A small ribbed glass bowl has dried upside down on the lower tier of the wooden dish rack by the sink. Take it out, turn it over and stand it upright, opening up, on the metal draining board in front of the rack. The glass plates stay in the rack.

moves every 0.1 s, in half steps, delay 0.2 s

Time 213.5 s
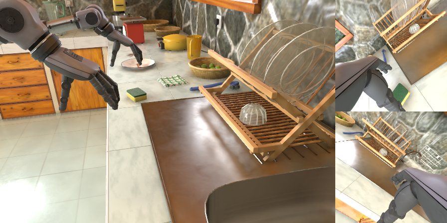C528 R452566390500600500598500519096t515488623i526605624m505606625r484606622l460602603e353544377 L454580523500600500402500481096t515512623i526395624m505394625r484394622l460398603e354538495

hold
R501500502 L500502500500502500500
R502502505501496497500 L501504502501506497500
R503502512500492496500 L501508508504514494500
R502504519500488491500 L499512513508522492500
R505506526501484488500 L499516512509528490500
R506508528503482488500 L498518505510530487500
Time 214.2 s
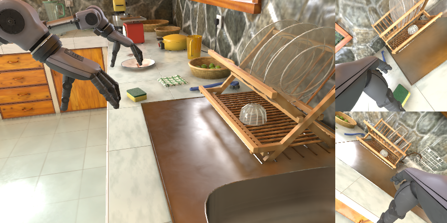C528 R453566391502600500598498522096t515488623i526605624m505606625r484606622l460602603e352544378 L455580523502600501401502486096t515512623i526395624m505394625r484394622l460398603e353539496

R506506528503482488500 L496516502514530487500
R505506531501484488500 L497516497516530486500
R505506531501484488500 L495516493516530486500
R505508531503482488500 L495514493516530486500
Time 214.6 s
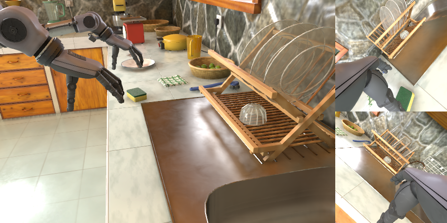C528 R454567397510599502594490534096t515488623i526605624m505606625r484606622l460602603e350545380 L455584525511599508401511508096t515512623i526395624m505394625r484394622l460398603e349541499

R507508530503482486500 L492512492518530486500
R507506530503482486500 L492510492519530488500
R505506531503482486500 L490508493519528489500
R507508530503482486500 L492506491519528489500
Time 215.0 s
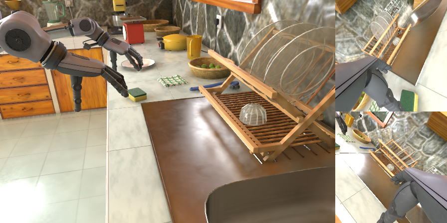C528 R456569404519598505587481545096t515488623i526605624m505606625r484606622l460602603e348546383 L454587524524596517407518532096t515512623i526395624m505394625r484394622l460398603e345542500

R505508531503482488500 L490506491519530488500
R505508533503484488500 L490508493521530489500
R505506531501484487500 L493508494519528489500
R504506529501484487500 L494510492518526490500
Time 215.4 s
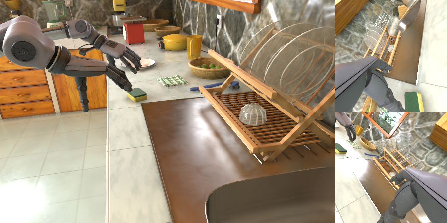C528 R457570411527596510578472556096t515488623i526605624m505606625r484606622l460602603e347546385 L452588522536590524418519554096t515512623i526395624m505394625r484394622l460398603e340544500

R503504523502488490500 L496508495514520492500
R502504514502492495500 L498506496510512493500
R501502508501496497500 L499502498505506498500
L499502498
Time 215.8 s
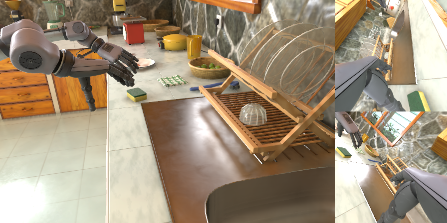C528 R458571417535593515568464564096t515488623i526605624m505606625r484606622l460602603e347546388 L451590521548583528431516571096t515512623i526395624m505394625r484394622l460398603e337545501

R500500500
hold
hold
B504501496
B514503486
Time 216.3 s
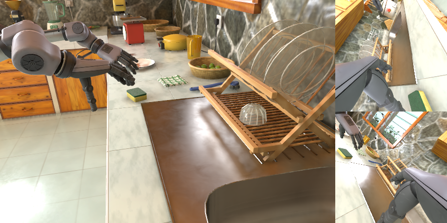C528 R459572418535592515567464564096t515488623i526605624m505606625r484606622l460602603e347546388 L451590521549582528433515572096t515512623i526395624m505394625r484394622l460398603e337545501

B527506473
B540509460
B551511449
B558513442
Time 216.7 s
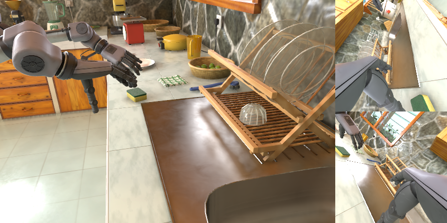C528 R463572413536592513571464561096t515488623i526605624m505606625r484606622l460602603e352546390 L462590517550582526436515576096t515512623i526395624m505394625r484394622l460398603e350545504

B562513438
B562513438
B558512442
B551510448
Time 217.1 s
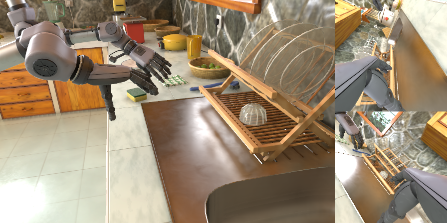C528 R479572398538592507580463547096t515488623i526605624m505606625r484606622l460602603e365546394 L496590500554582517450515585096t515512623i526395624m505394625r484394622l460398603e384545506

B542509457
B529506470
B516504484
hold
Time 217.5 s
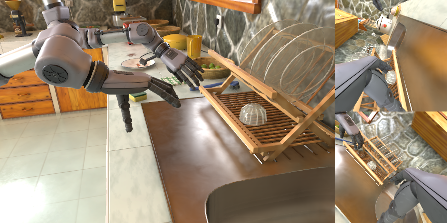C528 R490571382539592502586463535096t515488623i526605624m505606625r484606622l460602603e375546395 L521590481556582509463515592096t515512623i526395624m505394625r484394622l460398603e409545504

L496502502
hold
hold
hold
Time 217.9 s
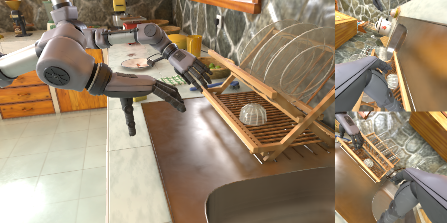C528 R490572381538592501587464534096t515488623i526605624m505606625r484606622l460602603e376546395 L523590479556582508465515592096t515512623i526395624m505394625r484394622l460398603e410545504

hold
hold
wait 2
R500498500e502510499 L500498500e499510498
Re503518497 Le499518498
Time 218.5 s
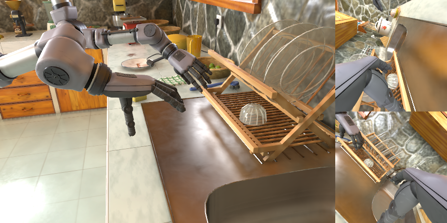C528 R491572381539592501587464534096t515488623i526605624m505606625r484606622l460602603e376546395 L523590479556582508465515592096t515512623i526395624m505394625r484394622l460398603e410545504

Re503522497 Le498524496
Re503524497 Le498524496
Re505528496 Le498528496
Re507532495 Le500532496
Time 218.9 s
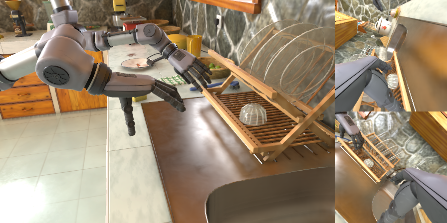C528 R491571381538592501587464534096t515488623i526605624m505606625r484606622l460602603e377549395 L523590479556582508465515592096t515512623i526395624m505394625r484394622l460398603e410548503

Re508536494 Le500536496
Re510538493 Le502538495
Re512540493 Le504540494
Re512540493 Le504542494
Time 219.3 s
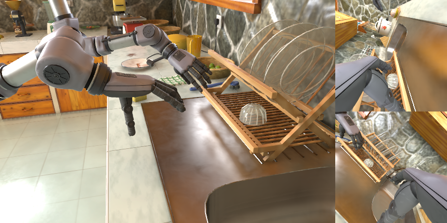C528 R491571381539592501587464534096t515488623i526605624m505606625r484606622l460602603e378556394 L523590479556582508465515592096t515512623i526395624m505394625r484394622l460398603e410554503

Re514540492 Le506540493
Re514538492 Le506540493
Re516538491 Le508538492
Re516538491 Le508538494
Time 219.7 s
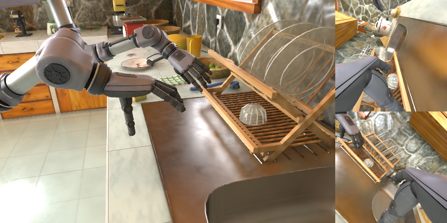C528 R491571381539592501587464534096t515488623i526605624m505606625r484606622l460602603e381567392 L523590479556582508465515592096t515512623i526395624m505394625r484394622l460398603e411565501

Re518538490 Le510538493
Re518536492 Le510538493
Re520538491 Le512538493
Re520536491 Le512538493
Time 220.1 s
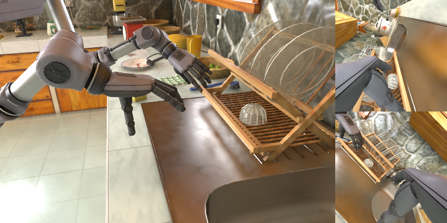C528 R491571381538592501587464534096t515488623i526605624m505606625r484606622l460602603e385575390 L523590479556582508465515592096t515512623i526395624m505394625r484394622l460398603e413573499

Re518532492 Le512532493
Re516526493 L500502500e510526493
R500500500e513520494 Le509520496
Re509516496 Le507516497
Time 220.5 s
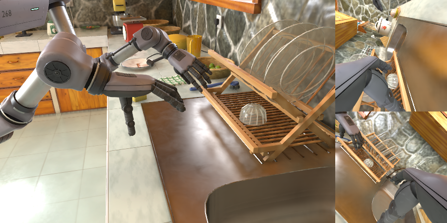C528 R491571381539592501587463534096t515488623i526605624m505606625r484606622l460602603e388580389 L523590479556582508465515592096t515512623i526395624m505394625r484394622l460398603e415579498

R500502500
Re504508498 Le504508498
hold
hold
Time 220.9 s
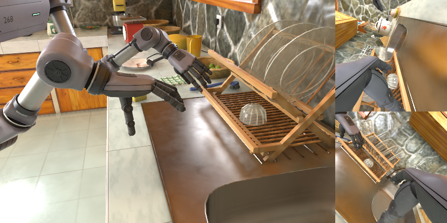C528 R491571381539592501587463534096t515488623i526605624m505606625r484606622l460602603e390584388 L523590479556582508465515592096t515512623i526395624m505394625r484394622l460398603e416583498

hold
hold
L508506499501502497500
L519512494503506492500
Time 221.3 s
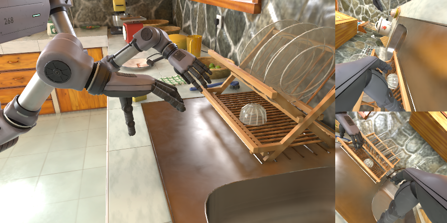C528 R491571381539592501587463534096t515488623i526605624m505606625r484606622l460602603e390584388 L523590479556582508465515592096t515512623i526395624m505394625r484394622l460398603e417583497

L539520485507512486500
L557528475508518479500
L564528466511520475500
L561522460515522474500
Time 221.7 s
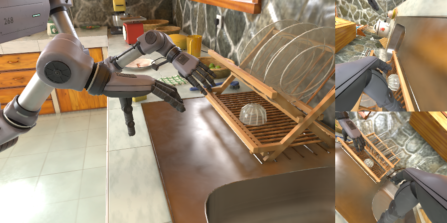C528 R491572381538592501587464534096t515488623i526605624m505606625r484606622l460602603e390584388 L529593477562578507472514595096t515512623i526395624m505394625r484394622l460398603e418583498

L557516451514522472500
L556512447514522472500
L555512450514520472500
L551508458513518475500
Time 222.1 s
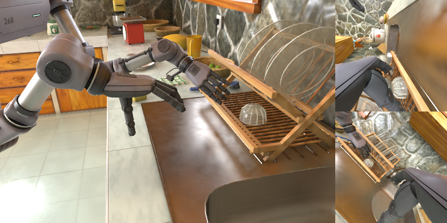C528 R491572381539592501587464534096t515488623i526605624m505606625r484606622l460602603e390584388 L543597467577564503489509599096t515512623i526395624m505394625r484394622l460398603e426579496

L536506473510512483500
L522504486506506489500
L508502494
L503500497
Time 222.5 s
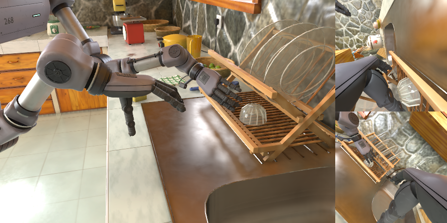C528 R491572381539592501587463534096t515488623i526605624m505606625r484606622l460602603e390584388 L553598460586551499501500600096t515512623i526395624m505394625r484394622l460398603e434574493

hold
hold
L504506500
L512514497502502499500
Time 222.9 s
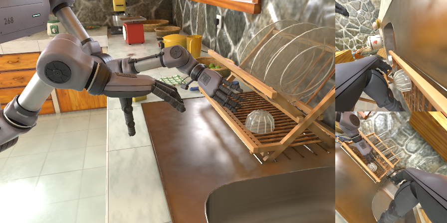C528 R491572381539592501587464534096t515488623i526605624m505606625r484606622l460602603e390584388 L554598459586550499501500600096t515512623i526395624m505394625r484394622l460398603e434574493

L528522494
L540528491
L542532492
L541532493
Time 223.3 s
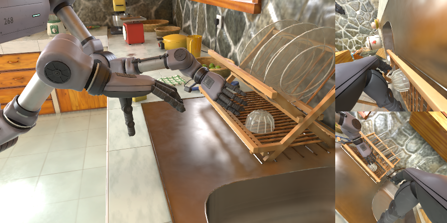C528 R491572381538592501587464534096t515488623i526605624m505606625r484606622l460602603e390584388 L558601458587550498502500600096t515512623i526395624m505394625r484394622l460398603e437572493

L538528497
L537524499
L532520499
L528518499t500499500i500501500m500502500r500502500l500501501
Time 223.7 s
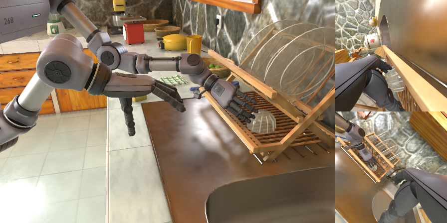C528 R491572381539592501587464534096t515488623i526605624m505606625r484606622l460602603e390584388 L566608457587550498502500600096t515512623i526395624m505393625r484394622l460398603e448565494

L520512500t500496501i500504501m500506500r500505500l501503502
L512506501t500490503i500505502m500504501
L504504500t500477504i499512503m500509501
Lt500499500i500501500m500503500
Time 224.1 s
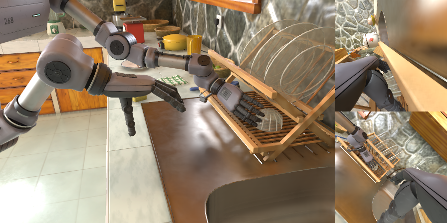C528 R491572381539592501587463534096t515488623i526605624m505606625r484606622l460602603e390584388 L572611457587550498502500600096t515510624i526397625m505396625r484397622l461400604e457556495

hold
Lt500510498i500495499m500501500r500502500l500502501
Lt500500499i500502499m500504500r500505500l501504502
Lt500493500i499508500m500508500r501508500l501507503
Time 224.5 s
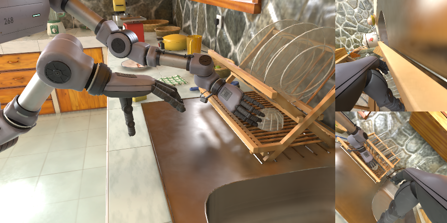C528 R491572381539592501587464534096t515488623i526605624m505606625r484606622l460602603e390584388 L572611457587550498502500600091t515505625i525399626m505400625r484399622l461402605e458554495

Lt500491500i499510500m500510500r500505500l501504502
Lt500496500i500503500m500505500r500505500l501504502
Lt500497500i500504500m500504500r500505500l501503501
Lt500497500i500501500m500501500
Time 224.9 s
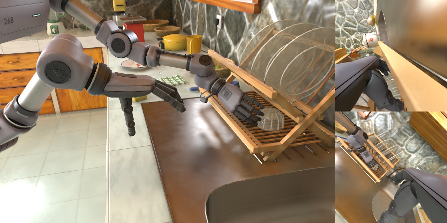C528 R491572381539592501587464534096t515488623i526605624m505606625r484606622l460602603e390584388 L572611457587550498502500600075t515498625i525408626m505408625r485406622l462408608e458554495

Lt500484500i500507500m500504500
Lt501471498i499514500m500508500
Lt502470496i499516499m500510499
Lt500512500i500495500m500499500
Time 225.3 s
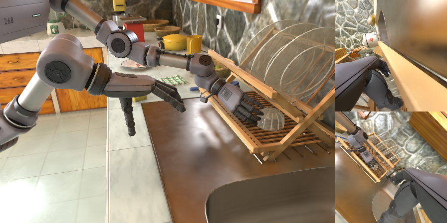C528 R491572381539592501587464534096t515488623i526605624m505606625r484606622l460602603e390584388 L572611457587550498502500600062t515489625i524413626m505411625r485410622l463411609e458554495

Li501489500m500494500
hold
Lm500498500
hold
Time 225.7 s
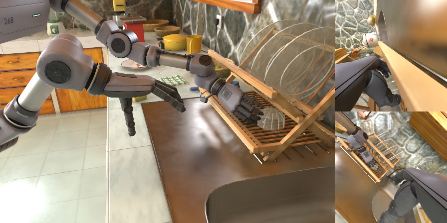C528 R491572381539592501587464534096t515488623i526605624m505606625r484606622l460602603e390584388 L572611457587550498502500600066t515493625i524412626m505411625r485410622l463411609e458554495

hold
L497496499t500503499i500497499m500498500r500498500l500498499
L493492494501500497500t500507500i501494500m500494500r499494500l499495498
L484486489500498496500t500510500i501491500m500491500r499491500l498493497
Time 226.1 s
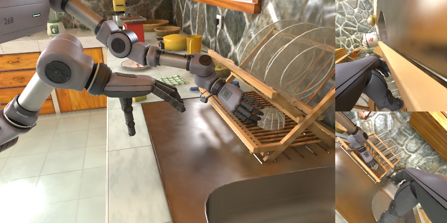C528 R491572381539592501587464534096t515488623i526605624m505606625r484606622l460602603e390584388 L572611457587550498502500600070t515496625i524410626m505411625r485410622l463411609e458554495

L478480485499498494500t500511500i501493501m500489500r499490500l498491497
L477476482499498494500t500510498i501494500m500489500r499492500l498492496
L481476476499496492500t500507498i501494499m500492500r499493500l499494497
L485478470499496492500i501494499r500495500
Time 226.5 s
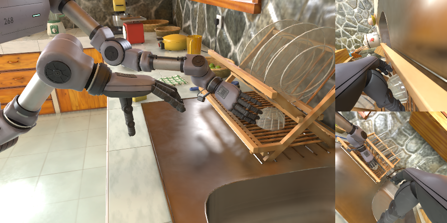C528 R491572381538592501587464534096t515488623i526605624m505606625r484606622l460602603e390584388 L568607455588547499501499600092t515507624i525401626m505400625r484400622l461402605e452560493

L486480467501498493500
L491484474501498493500
L495490483
L497496493
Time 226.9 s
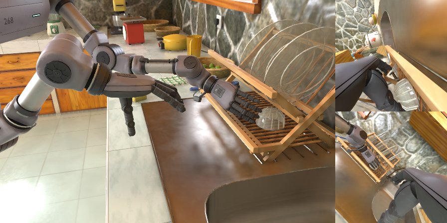C528 R491572381538592501587464534096t515488623i526605624m505606625r484606622l460602603e390584388 L565603448591542501499499600096t515512623i526396625m505394625r484394622l460398603e445565489

hold
hold
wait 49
R500498500e504504498 L500498500e499506498
Re507510497 Le497514497
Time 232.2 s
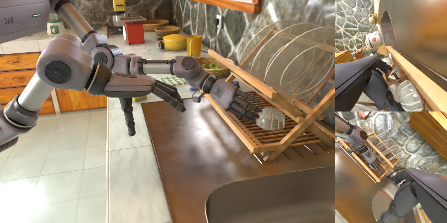C528 R491572381539592501587464534096t515488623i526605624m505606625r484606622l460602603e390584388 L565602447591541501499500600096t515512623i526396625m505394625r484394622l460398603e444565487

Re511514495 Le497520497
Re515518494 Le496524495
Re516520493 Le496528495
Re520522491 Le496532495
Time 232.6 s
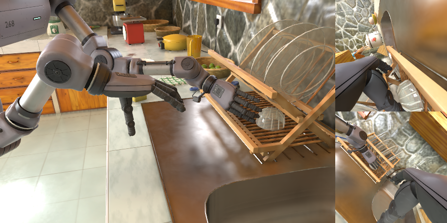C528 R491572381538592501587464534096t515488623i526605624m505606625r484606622l460602603e391586387 L565602447591541501499500600096t515512623i526396625m505394625r484394622l460398603e444567486

Re525526491 Le498534495
R500498500e526528491 Le498538495
Re528528490 Le499538494
Re530528489 Le499538494
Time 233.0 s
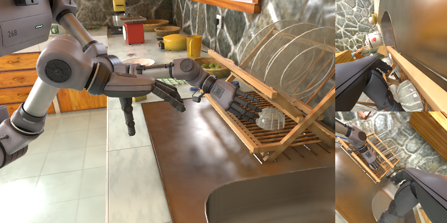C528 R491571381539592501587464534096t515488623i526605624m505606625r484606622l460602603e397592385 L564602447591541501499500600096t515512623i526396625m505394625r484394622l460398603e443576485

Re530528489 Le501538493
Re532526488 Le501538493
Re532524488 Le503536492
Re533524490 Le503536492
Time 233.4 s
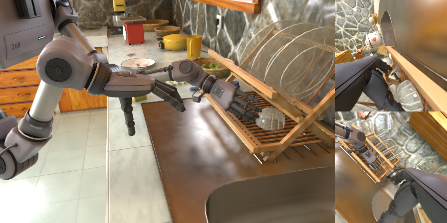C528 R491571381539592501587463534096t515488623i526605624m505606625r484606622l460602603e402597383 L565602447591541501499500600096t515512623i526396625m505394625r484394622l460398603e443582484

Re533524490 Le504536494
Re533522490 Le506534493
Re533520490 Le506534493
Re531518491 Le506532493
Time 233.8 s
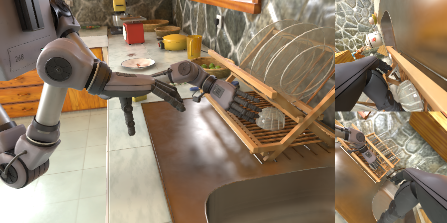C528 R491571381539592501587464534096t515488623i526605624m505606625r484606622l460602603e410603381 L565602447591541501499500600096t515512623i526396625m505394625r484394622l460398603e444592482

R500502500e525516493 Le505526496
Re520512496 Le505520496
Re515510495 Le503516497
L500502500
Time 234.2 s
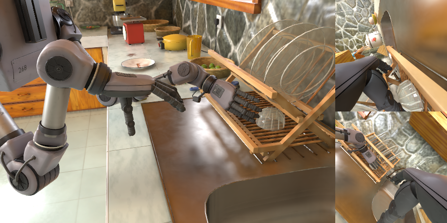C528 R491571381539592501587463534096t515488623i526605624m505606625r484606622l460602603e416607379 L565601447591541501499500600096t515512623i526396625m505394625r484394622l460398603e445597481

Re508506499 Le501510497
hold
hold
hold
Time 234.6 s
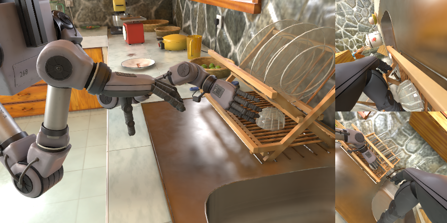C528 R491571381539592501587463534096t515488623i526605624m505606625r484606622l460602603e417607379 L565602447591541501499500600096t515512623i526396625m505394625r484394622l460398603e445599481

hold
R500502500
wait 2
Lr500501500
Lr502518501l501505503
Lr504548489l507530506
Lr505563460l512559488
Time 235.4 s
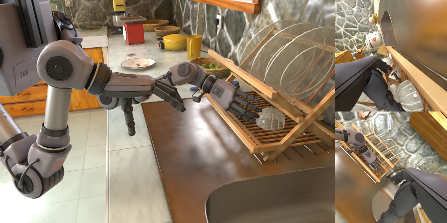C528 R491571381539592501587464534096t515488623i526605624m505606625r484606622l460602603e417608379 L565602447591541501499500600096t515512623i526396625m505394625r484394622l460398603e445599481

Lr503544449l511557459
Lr501518460l506532452
Lr500503482
Lr500500492l500500491
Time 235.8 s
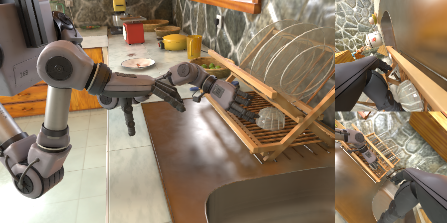C528 R491572381539592501587464534096t515488623i526605624m505606625r484606622l460602603e417608379 L565602447591541501499500600096t515512623i526396625m505394625r489459579l473462580e445599481

Ll500500497
hold
Ll500499498
hold
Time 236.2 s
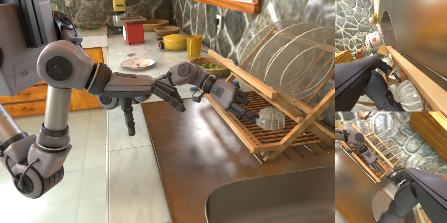C528 R491572381539592501587464534096t515488623i526605624m505606625r484606622l460602603e417608379 L565602447591541501499500600096t515512623i526396625m505394625r489460566l473463560e445599481

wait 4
L506504499499496498500
L515508500499492498500
L528516499500486496500
L539522498501482493500
L541524499501480493500
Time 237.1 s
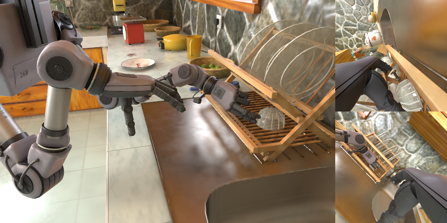C528 R491572381538592501587464534096t515488623i526605624m505606625r484606622l460602603e417608379 L566602447591541504496500600096t515512623i526396625m505394625r489460566l473462559e446599481

L540524502499482494500
L538522503500486496500
L535518504500490496500
L530514504501494497500
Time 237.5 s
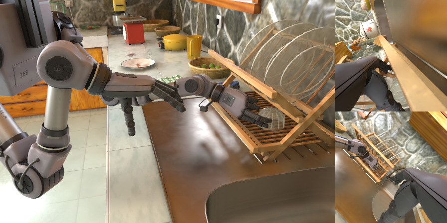C528 R491572381539592501587464534096t515488623i526605624m505606625r484606622l460602603e417608379 L574607447592537516483500599096t515512623i526396625m505394625r489460566l473462559e449595479

L524512505t500496501i500502500m500504500
L518508505500498500500
L511506504t500497501m500503500
L505502502
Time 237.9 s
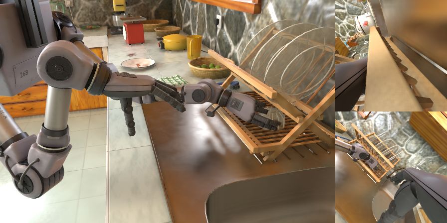C528 R491572381539592501587463534096t515488623i526605624m505606625r484606622l460602603e417608379 L581611449591535521478500597096t515511623i525399626m505396625r489460566l473462559e455588480

hold
hold
Lt500496501m500502500
Lt500493501i500499499m500505500
Lt500490501i500502499m500508500
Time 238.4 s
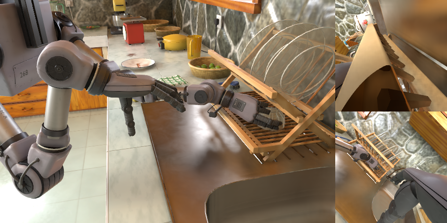C528 R491572381539592501587464534096t515488623i526605624m505606625r484606622l460602603e417608379 L583611449591535521477500597093t515508624i525402627m505398625r489460566l473462559e456587481

Lt500489500i500503499m500510500
Lt500494500i501492498m500506500
Lt500490501i500499500m500504500r500500498l500500499
Lt501476501i500508502m500510500r500500497l500500497
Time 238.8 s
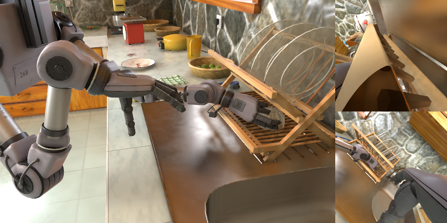C528 R491572381539592501587464534096t515488623i526605624m505606625r484606622l460602603e417608379 L583611449591535521477500597078t515499625i525405627m505407625r489460566l473462559e456587481

Lt502464497i499519503m500517498r500500497
Li499516502m500519498r500500497
Lt502466495i499518502m500521497r500500497l500500498
Lt503465495r500500497l500500498
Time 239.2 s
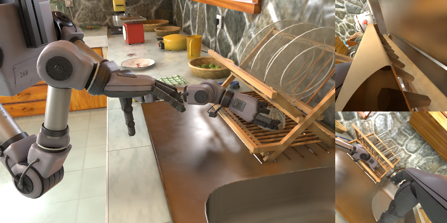C528 R491572381539592501587464534096t515488623i526605624m505606625r484606622l460602603e417608379 L583611449591535521477500597074t515494626i525403627m505408625r489460563l473462557e456587481

Li499517501r500500497l500500498
Lr500499497l500499498
Rt500502501i500499501m500498500r500498500l500499501
R503502501499498498500t500505501i500495501m500495500r500495500l501496502 L496498500m500519497r500499498l500499498
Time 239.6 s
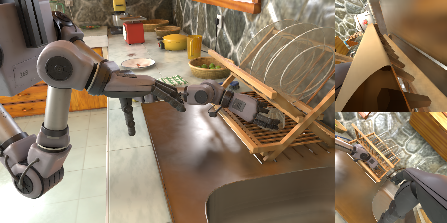C528 R491572381539592501587464534096t515488623i526605624m505606625r484606622l460602603e417608379 L583611449591535521477500597073t514495625i525404627m505409625r488459559l473462554e456587481

R506502504500496496500t500508501i499492501m500492500r501492500l501494503 L490496498502502499500
R510504509499492492500t500510501i499491500m500490500r501490500l502493503 L481490495502506499500r500499498l500499498
R516506511498490490500t500510500i500494499m500489500r501489500l501494503 L470484496500510500500
R519508514499488487500t500511500m500489500r501489500l501494502 L457482497500516500500
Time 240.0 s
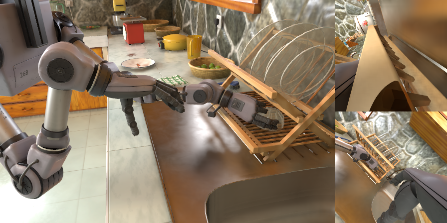C528 R492572381541591502584461537086t515496624i525595627m505598625r485598622l462596606e416608379 L580610448592535520479500598073t515495625i525405627m505409625r488458557l473461552e454590480

R519508514500488485500t500511500i500496499m500489500r501489500l501494502 L446482497500520500500
R519508514498486486500t500511500i499493500m500489500r501490500l502492502 L439474496499526498500
R518508512498486486500t500511500i499491500m500489500r501489500l502491501 L438466492499528498500
R519508514498488486500t500510500i499490500m500489500r501489500l502490500 L440458493498528501500
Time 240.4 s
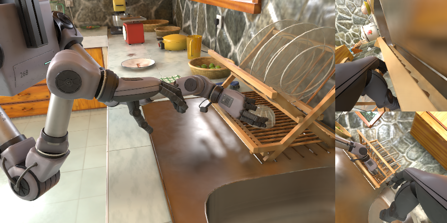C528 R496573384549587504578455543065t515508625i524590626m505586625r486586622l463589609e414610379 L571607447593535509490500600073t515495625i525405627m505409625r488458556l472460551e448597481

R519508514500488485500t500510500i499490500m500489500r501489500l502490500 L446458491496526506500
R519508514500488485500t500508500i499489500m500495500r500495500l502490500 L461468486490518513500
R518510512498486486500t500502500i499495500m500495500r500496500l501495500 L475476478485510520500
R519508514498486486500t500503500i499494500l501495500 L485480470480504529500
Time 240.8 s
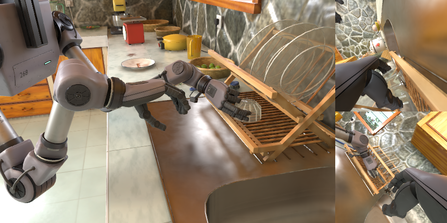C528 R500575387557582509568447551040t515520625i523578626m505573625r487572622l466577609e411612379 L559599445593537490510502600073t515495625i525405627m505409625r488458556l472460551e442603482

R519508514498488486500t500502499i500497499m500498499 L487480464477500532500
R519508514498488486500t501513497i499492498m500497499 L489480459478498534500
R516508512500488485500t499500500i500498500m500500501 L486482458479500533500
R518510512501488487500t500506499i500496500m500498500 L486478458481500532500
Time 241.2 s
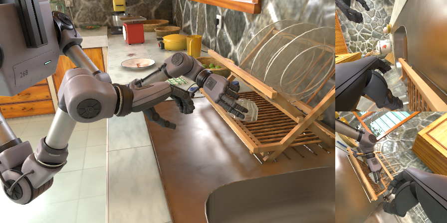C528 R505577390565575514556441559028t516526624i522569625m505569625r487570622l467570609e409614380 L554595437581555481509521597073t515495625i525405627m505409625r488458556l472460551e445599480

R518510512500488485500t499495502i500502501m500501501 L484476459479498533500
R518508512498488486500t500497501m500501500 L484474463479498533500
R516510512498488486500 L481474467478498534500
R517510514500488485500 L482480475477498532500
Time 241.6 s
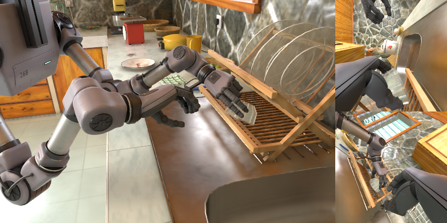C528 R509578393571568519544436564027t515526624i522568625m505569626r487570622l467570609e407614380 L550591428567569473501536593073t515495625i525405627m505409625r488458556l472460551e448594477

R517508514500490485500 L485484480478496529500
R516510512500490485500 L488490483476496530500
R516510512500488485500 L490494482476494530500
R516510512500488485500 L492500482475494528500
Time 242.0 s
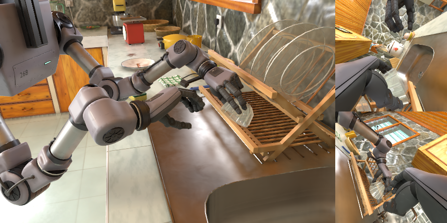C528 R512580396576560525531432567029t515525625i522569626m505570626r487570622l467570609e407615380 L546588423550577461489550586073t515495625i525405627m505409625r488458556l472460551e449592476

R516508512500490485500 L492506477473494527500
R517510514500490485500 L496510480472494525500
R517510514500488485500 L495512483472494525500
R517508514500488485500 L494512487472494525500
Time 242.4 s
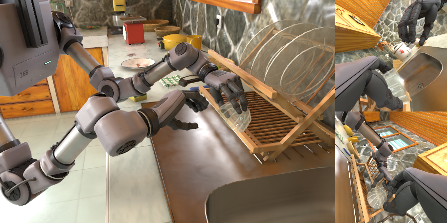C528 R516581399580552530519430569029t515525625i522569626m505570626r487570622l467570609e407614380 L544589418537578450475560576073t515495625i525405627m505409625r488458556l472460551e449593477

R516508512500490485500 L493512488473494527500
R516510512500490485500 L494514492473494527500
R516512512500490485500 L493514494473496527500
R515510513500490485500 L494512496474496526500
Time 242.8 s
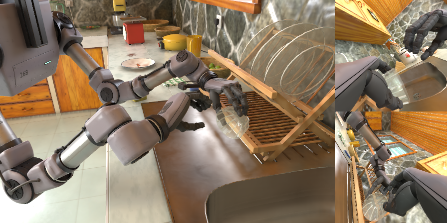C528 R519583402583543537506429570029t515525625i522569626m505570626r487570622l467570609e409614380 L543591415525573436459568561073t515495625i525405627m505409625r488458556l472460551e448595478

R515508515499490483500 L497510497473496527500
R515510515499490483500 L497508497473494529500
R515510513502490484500 L497506497473496529500
R514510511502490484500 L496506495474496526500
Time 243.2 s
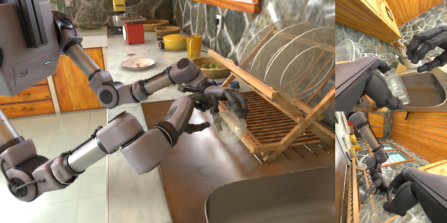C528 R523585405584533543492429570029t515525625i522569626m505570626r487570622l467570609e411612381 L541594414514563423443569546073t515495625i525405627m505409625r488458556l472460551e446598480

R514508511500492485500 L497510497476496526500
R510506509500494489500 L497506497480498520500
R505502507501496493500 L499504498488498512500
R503500503
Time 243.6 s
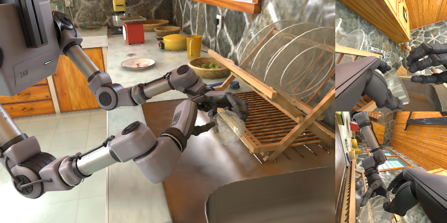C528 R526586408584522549479431569029t515525625i522569626m505570626r487570622l467570609e416610381 L540595412504548412428563531073t515495625i525405627m505409625r488458556l472460551e444601482

L500500500498500501500
hold
L500500500500500500500
hold
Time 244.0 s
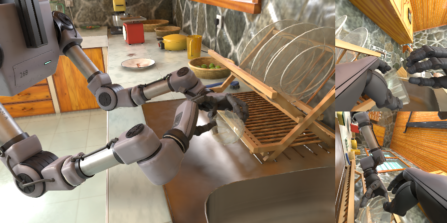C528 R526586409584521549477431568029t515525625i522569626m505570626r487570622l467570609e416610381 L540595412504546411427562529073t515495625i525405627m505409625r488458556l472460551e444601482

R506502504
R513506510498500501500
R524508516
R533510521497502499500t500503500i500498500m500498500r500498500l500498500
R536508522t500506500i499494500m500495500r500495500l501495500
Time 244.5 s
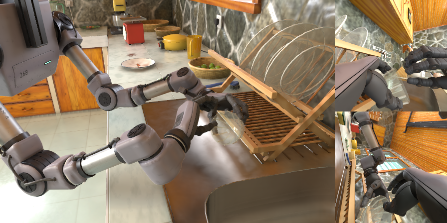C528 R527587410584521549477431569029t515525625i522569626m505570626r487570622l467570609e417609383 L540595412504546411427562529073t515495625i525405627m505409625r488458556l472460551e444601482

R535508520m500495500r500495500
R525506513t500502500i500498500m500497500r500495500l501495500
R516504506t501509498i500495499m500497499
Rt500501500i500499500m500498500
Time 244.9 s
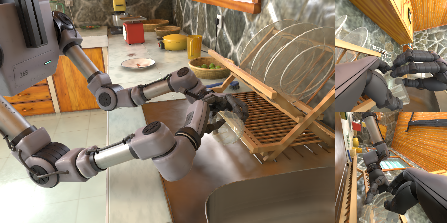C528 R535589414585521548477432569019t515530625i522564626m505565626r488565622l468566609e424606388 L540595412504546411427562529073t515495625i525405627m505409625r488458556l472460551e444601482

Rt500505498i500496499m500498499
R501500502t499497500i500501500m500499500 Lt504464495i500515502m499519498r500499500l500499499
Rt500501500i500497500m500497500r500496500l501496500
Ri500497500m500496500r500495500l501495500
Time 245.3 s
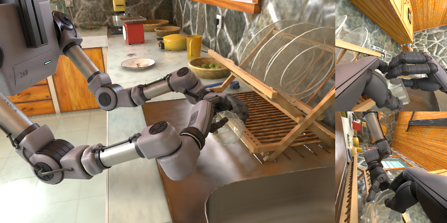C528 R536589415585521548478432570014t515534624i522562625m505563625r488563622l468563609e425605388 L540595412504546411427562529073t515495625i525405627m505409625r488458556l472460551e444601482

Rt500502501i500496500m500496500r500495500l501495500
Rt500503501i500496500m500495500r500494500l501494500
Rt500503500i500496500m500496500r500494500l501495500
Rt500505500i500496500m500495500r501494500l501495500
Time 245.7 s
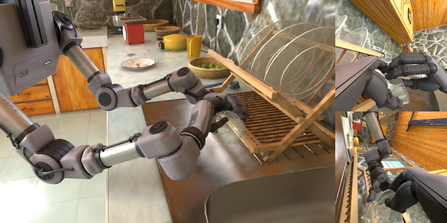C528 R537590415585521548478432570009t515534624i521558625m505559625r488559622l469559609e425605388 L540595412504546411427562529073t515495625i525404627m505409625r488457556l472460550e444601482

Rt500505500i500495500m500495500
Rt500503500i500496500m500495500r500499500 Lt503465495i500516502m499519498
Rt501512495i500495497m500498498r500497499l500498500 Li500516501
Rt503526488i499488494m500495496r500495498
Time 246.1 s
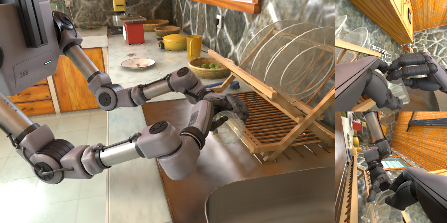C528 R537590415585521548478432570001t515538625i521554625m505554625r489553622l471553610e425605388 L540595412504546411427562529073t515495625i525404627m505409625r488457556l472460550e444601482

Rt505536480i499483491m500492495r501493497
Rt505533482 Li500515502m499519498
Rt505533482i499482491m500490495l500498500 Li500515502m499519498
Lt502464495i500515502m499519498
Li500515501
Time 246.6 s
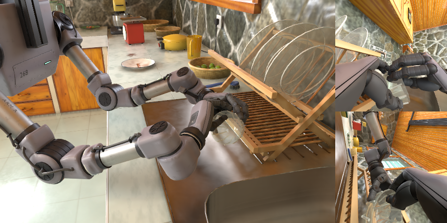C528 R537590415585521548478432570000t515541623i521553625m505553625r489552622l471551610e425605388 L540595412504546412427562529073t515495625i525405627m505409625r488457556l472460550e444601482

Li500515501
Li500515501
Lt501482499i500507501m500510499
Lt501500500i500500501m500501500
Lt500501500i500499500m500499500
hold
Lt500499500i500499500m500499500
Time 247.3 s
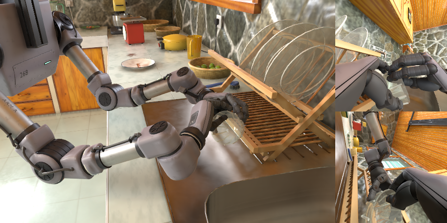C528 R537590415585521548478432570000t515541623i521553625m505553625r489552622l471550610e425605388 L540595412504546412427561529075t515497625i525404627m505409625r488457556l472460550e444601482

Lt500499500m500498500
Lt500501501i501495499m500497500
Li500495499
Li500497499
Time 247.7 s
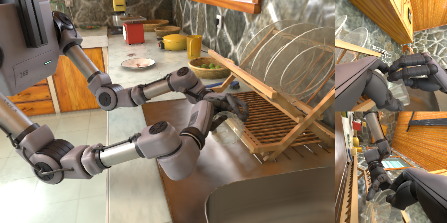C528 R537590415585521548478432570000t515541623i521553625m505552624r489551622l471550610e425605388 L540595412504546411427561529079t515499625i525403627m505407625r488457556l472460550e444601482

Rt504526487i499485493m500494496 Li500501500
Rt504523489i499487494m500495497r500496498 L502500504t501506499i500498499m500493500r500502503l500501503
Rt504523490 L505500511t501512497i501494498m500489500r500501505l500501504
R498500501498500501500r500497499 L510500524t501512497i501492498m500490500r500501505l500501505
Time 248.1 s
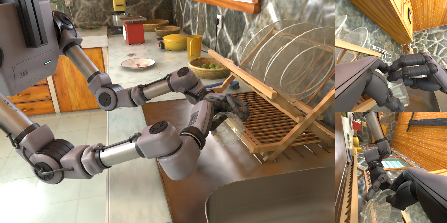C528 R537590415585521548478432570000t515541623i521553625m505552624r489550622l471550610e425605388 L540595412504546411427562529082t515501626i525402627m505405625r488457556l472460550e444601482

R498502501495498504500 L516498537501500502500t500506498i501492498r500501506l500501505
R495506504489496509500 L512492547507498501500l500501504
R494510507480494515500 L501480552515498500500r500502504l500501503
R491514510474494520500 L486470554523498499500r500501502l500501502
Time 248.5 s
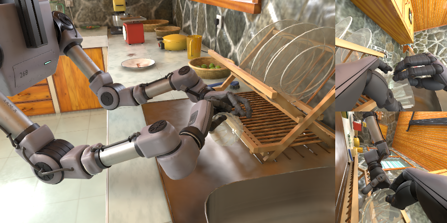C528 R536590415584523548478433570000t516541624i521554625m505552624r489549621l471550610e425605388 L542595417503546412426561529096t516513623i526398625m505394626r488458562l473461556e446602486

R492518512470496522500 L479462557530496498500i500499500
R493520514468496523500 L474458560533496496500r500500501
R492520517468498523500 L474456560535496496500
R490520517467498525500t502523489i499485493m500495498 L474456560536496497500
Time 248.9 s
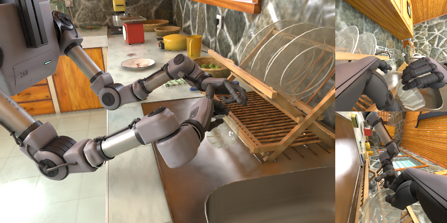C528 R534594417578542546483443581000t516541624i521554625m505552624r489549621l471550610e427604391 L540590429506560420426557537096t516512623i526395624m505394626r489460565l473462559e445603488

R490520517467498525500 L473456558536496497500
R490520517468498523500t502526487i499483492m500494497 L477464547530498498500
R488520518467498523500t502525488i499484493m500495497 L484474533522498499500
R488518518467498525500t502523490i499485494m500495498 L493486518513500499500
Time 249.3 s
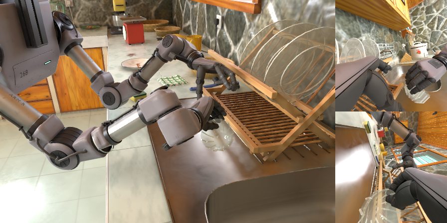C528 R532599420568565535490461592000t516541624i521554625m505552624r489549621l471550610e431602399 L534581442510578438426548547096t516512623i526396625m505394626r489460566l473462559e446602488

R486518519467498525500t502526487i499483492m500494497 L496494506506500499500
R485520520467498525500t502525488i499483492m500495497
R483520521467498525500t502526487m500494497
R484520518470500522500t502525489i499484493m500495498
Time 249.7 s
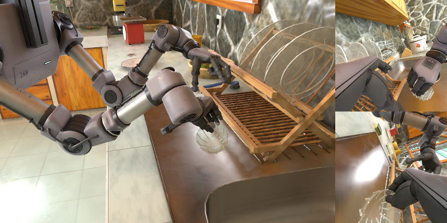C528 R528605424553584516494485599000t516541624i521554625m505552624r489549621l471550610e437596412 L532578447511584447426543551096t516512623i526396625m505394626r489460566l473462559e448600487

R486518517471500519500t502525488
R488520512477500517500t502523489i499485493
R492522508485500511500
R495522504493500505500
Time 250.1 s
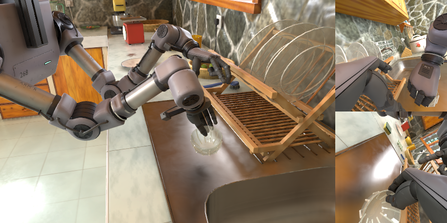C528 R525609427540592499494503600000t515541624i521553625m505552624r489549621l471550610e439592420 L532578447511584447426543552096t516512623i526396625m505394626r489460566l473462559e448600487

R498514501 L500500500
R500508500
hold
hold
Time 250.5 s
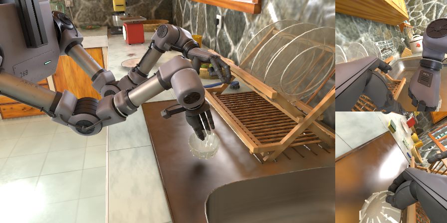C528 R523614427535593493494510599000t515540624i521553625m505552624r489549621l471550610e439591423 L532578447511584447426543552096t516512623i526396625m505394626r489460566l473462559e448600487

R500498500
hold
hold
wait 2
R500500500
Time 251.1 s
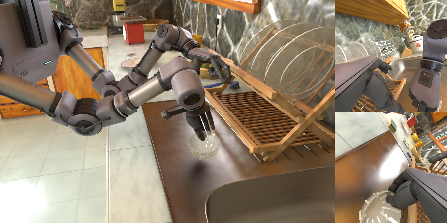C528 R524614427535593493494509599000t515540624i521553625m505552624r489549621l471550610e438592423 L532578447511584447426543552096t516512623i526396625m505394626r489460566l473462559e448600487

R500504500
R500508500
R500510500
R500510500
R500512500
R500512500
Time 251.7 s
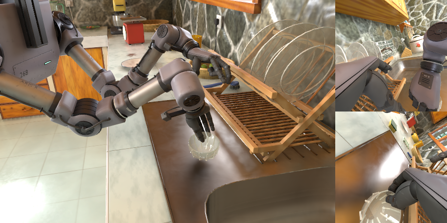C528 R524615428536593493494509599000t515540624i521553625m505552624r489549621l471550610e438592423 L532578447511584447426543552096t516512623i526396625m505394626r489460566l473462559e448600487

R499512498
R499510498
R500512500
R498500501t503526488i499484493m500494497
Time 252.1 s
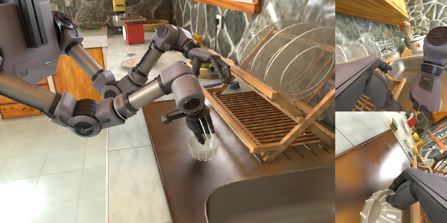C528 R524618428536593493494510599000t515540624i521553625m505552625r489550622l471550610e438593423 L532578447511584447426543552096t516512623i526396625m505394626r489460566l473462559e448600487

R497498499
hold
Ri499483492
hold
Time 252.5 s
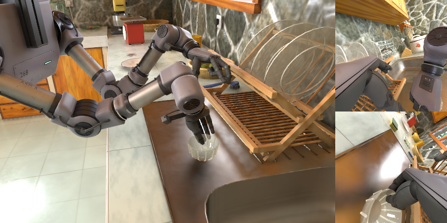C528 R524618428536593493494510599000t515541623i521553625m505552625r489551622l471550610e438593423 L532578447511584447426543552096t516512623i526396625m505394626r489460566l473462559e448600487

hold
Rt502522490i499486494m500494497
Rt501510497i500494498m500498499r500499499
Rt500499500i500501500m500501500r500501500
Rl500501500
Ri500501500m500501500r500501500
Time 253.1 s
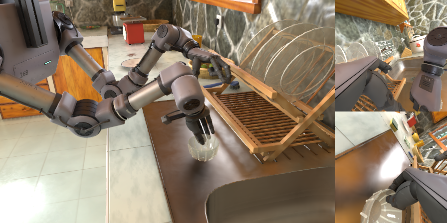C528 R524618427535593493494510599000t515540624i521553625m505552625r489551622l471550610e438593423 L532578447511584447426543552096t516512623i526396625m505394626r489460566l473462559e448600487

Rt500500499i500501500m500501500r500501500l500502500
Rt500499500i500502500m500502500r500502500l499503500
Rt500494500i501506500m500507500r499507500l499506500
Rt500492500i501506500m500507500r499508499l498509500
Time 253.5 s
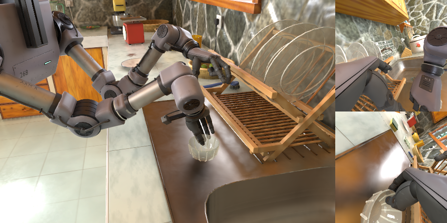C528 R524618427535593493494510599002t515538624i521555625m505554625r489553622l471551610e438593423 L532578447511584447426543552096t516512623i526396625m505394626r489460566l473462559e448600487

Rt500495500r499508500
Rt500499500m500501500r500503500l499506500
R498494501t500498500i500504500m500504500r500505500l499506500
R494486501t500494500i501507500m500507500r499507500l499507500
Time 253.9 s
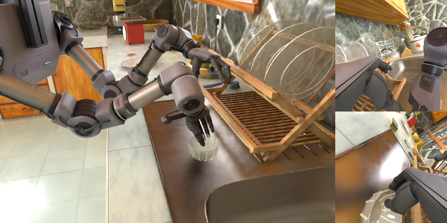C528 R524618428535593493494509599015t515531624i522561625m505561625r488561622l469560609e437593423 L532578447511584447426543552096t516512623i526396625m505394626r489460566l473462559e448600487

R487474501502500499500t500491500i501510500m500510500r499510500l498508500
R483462501503500497500t500489500i501511500m500511500r499511500l498509500
R475448498511500491500t500489500i501511500m500511500r499511500l498511500
R469438494521502482500t500488500i501511500m500511500r499511500l497513500
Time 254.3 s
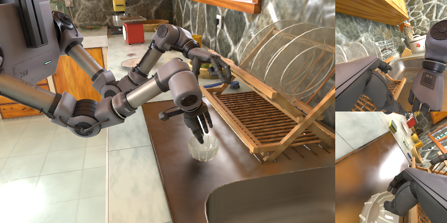C528 R521612428537593494494509599032t515524624i523571625m505571625r487571622l467570610e437593424 L532578447511584447426543552096t516512623i526396625m505394626r489460566l473462559e448600487

R464436487527504477500t500488500i501511500m500511500r499511500l498512500
R463434486529504476500t500488500i501511500m500511500r499511500l498511500
R464434487529502476500t500488500i501511500m500511500r499511500l498509499
R465436489529502476500t500488500i501511500m500511500r499511500l498508498
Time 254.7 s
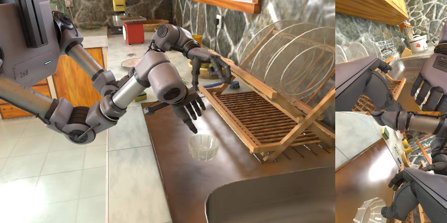C528 R515600427549587507496494600057t515511624i524583625m505583625r486583622l464584610e433598422 L532578447511584447426543552096t516512623i526396625m505394626r489460566l473462559e448600487

R473452492524502481500t500489500i501511500m500511500r499511500l498509497
R480466494516502486500t500489500i501509500m500511500r499510500l498508497
R490482498508500494500t500490499i501510499m500511500r499508500l498507496
Rr499507500l499507497
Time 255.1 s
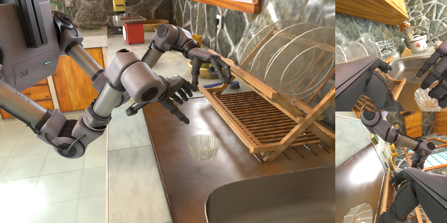C528 R509587425562575521496476597089t515495624i525599625m505599625r485599622l462595607e427606414 L532578447511584447426543552096t516512623i526396625m505394626r489460566l473462559e448600487

hold
Rl500501500
Rl500501500
hold
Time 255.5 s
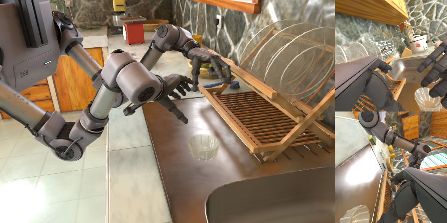C528 R509587425563575522495475597096t515488623i526606624m505606625r484606622l460602603e426606413 L532578447511584447426543552096t516512623i526396625m505394626r489460566l473462559e448600487

hold
hold
hold
hold
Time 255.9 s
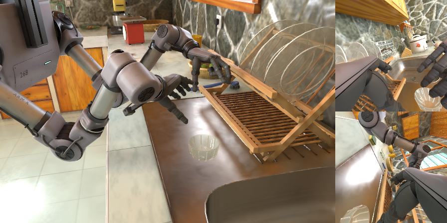C528 R509587425563575522495475597096t515488623i526606624m505606625r484606622l460601604e426606413 L532578447511584447426543552096t516512623i526396625m505394626r489460566l473462559e448600487

hold
hold
hold
hold
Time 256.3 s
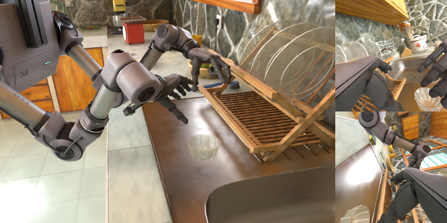C528 R509587425563575522495475597096t515488623i526606624m505606625r484606622l460601604e426606413 L532578447511584447426543552096t516512623i526396625m505394626r489460566l473462559e448600487

done
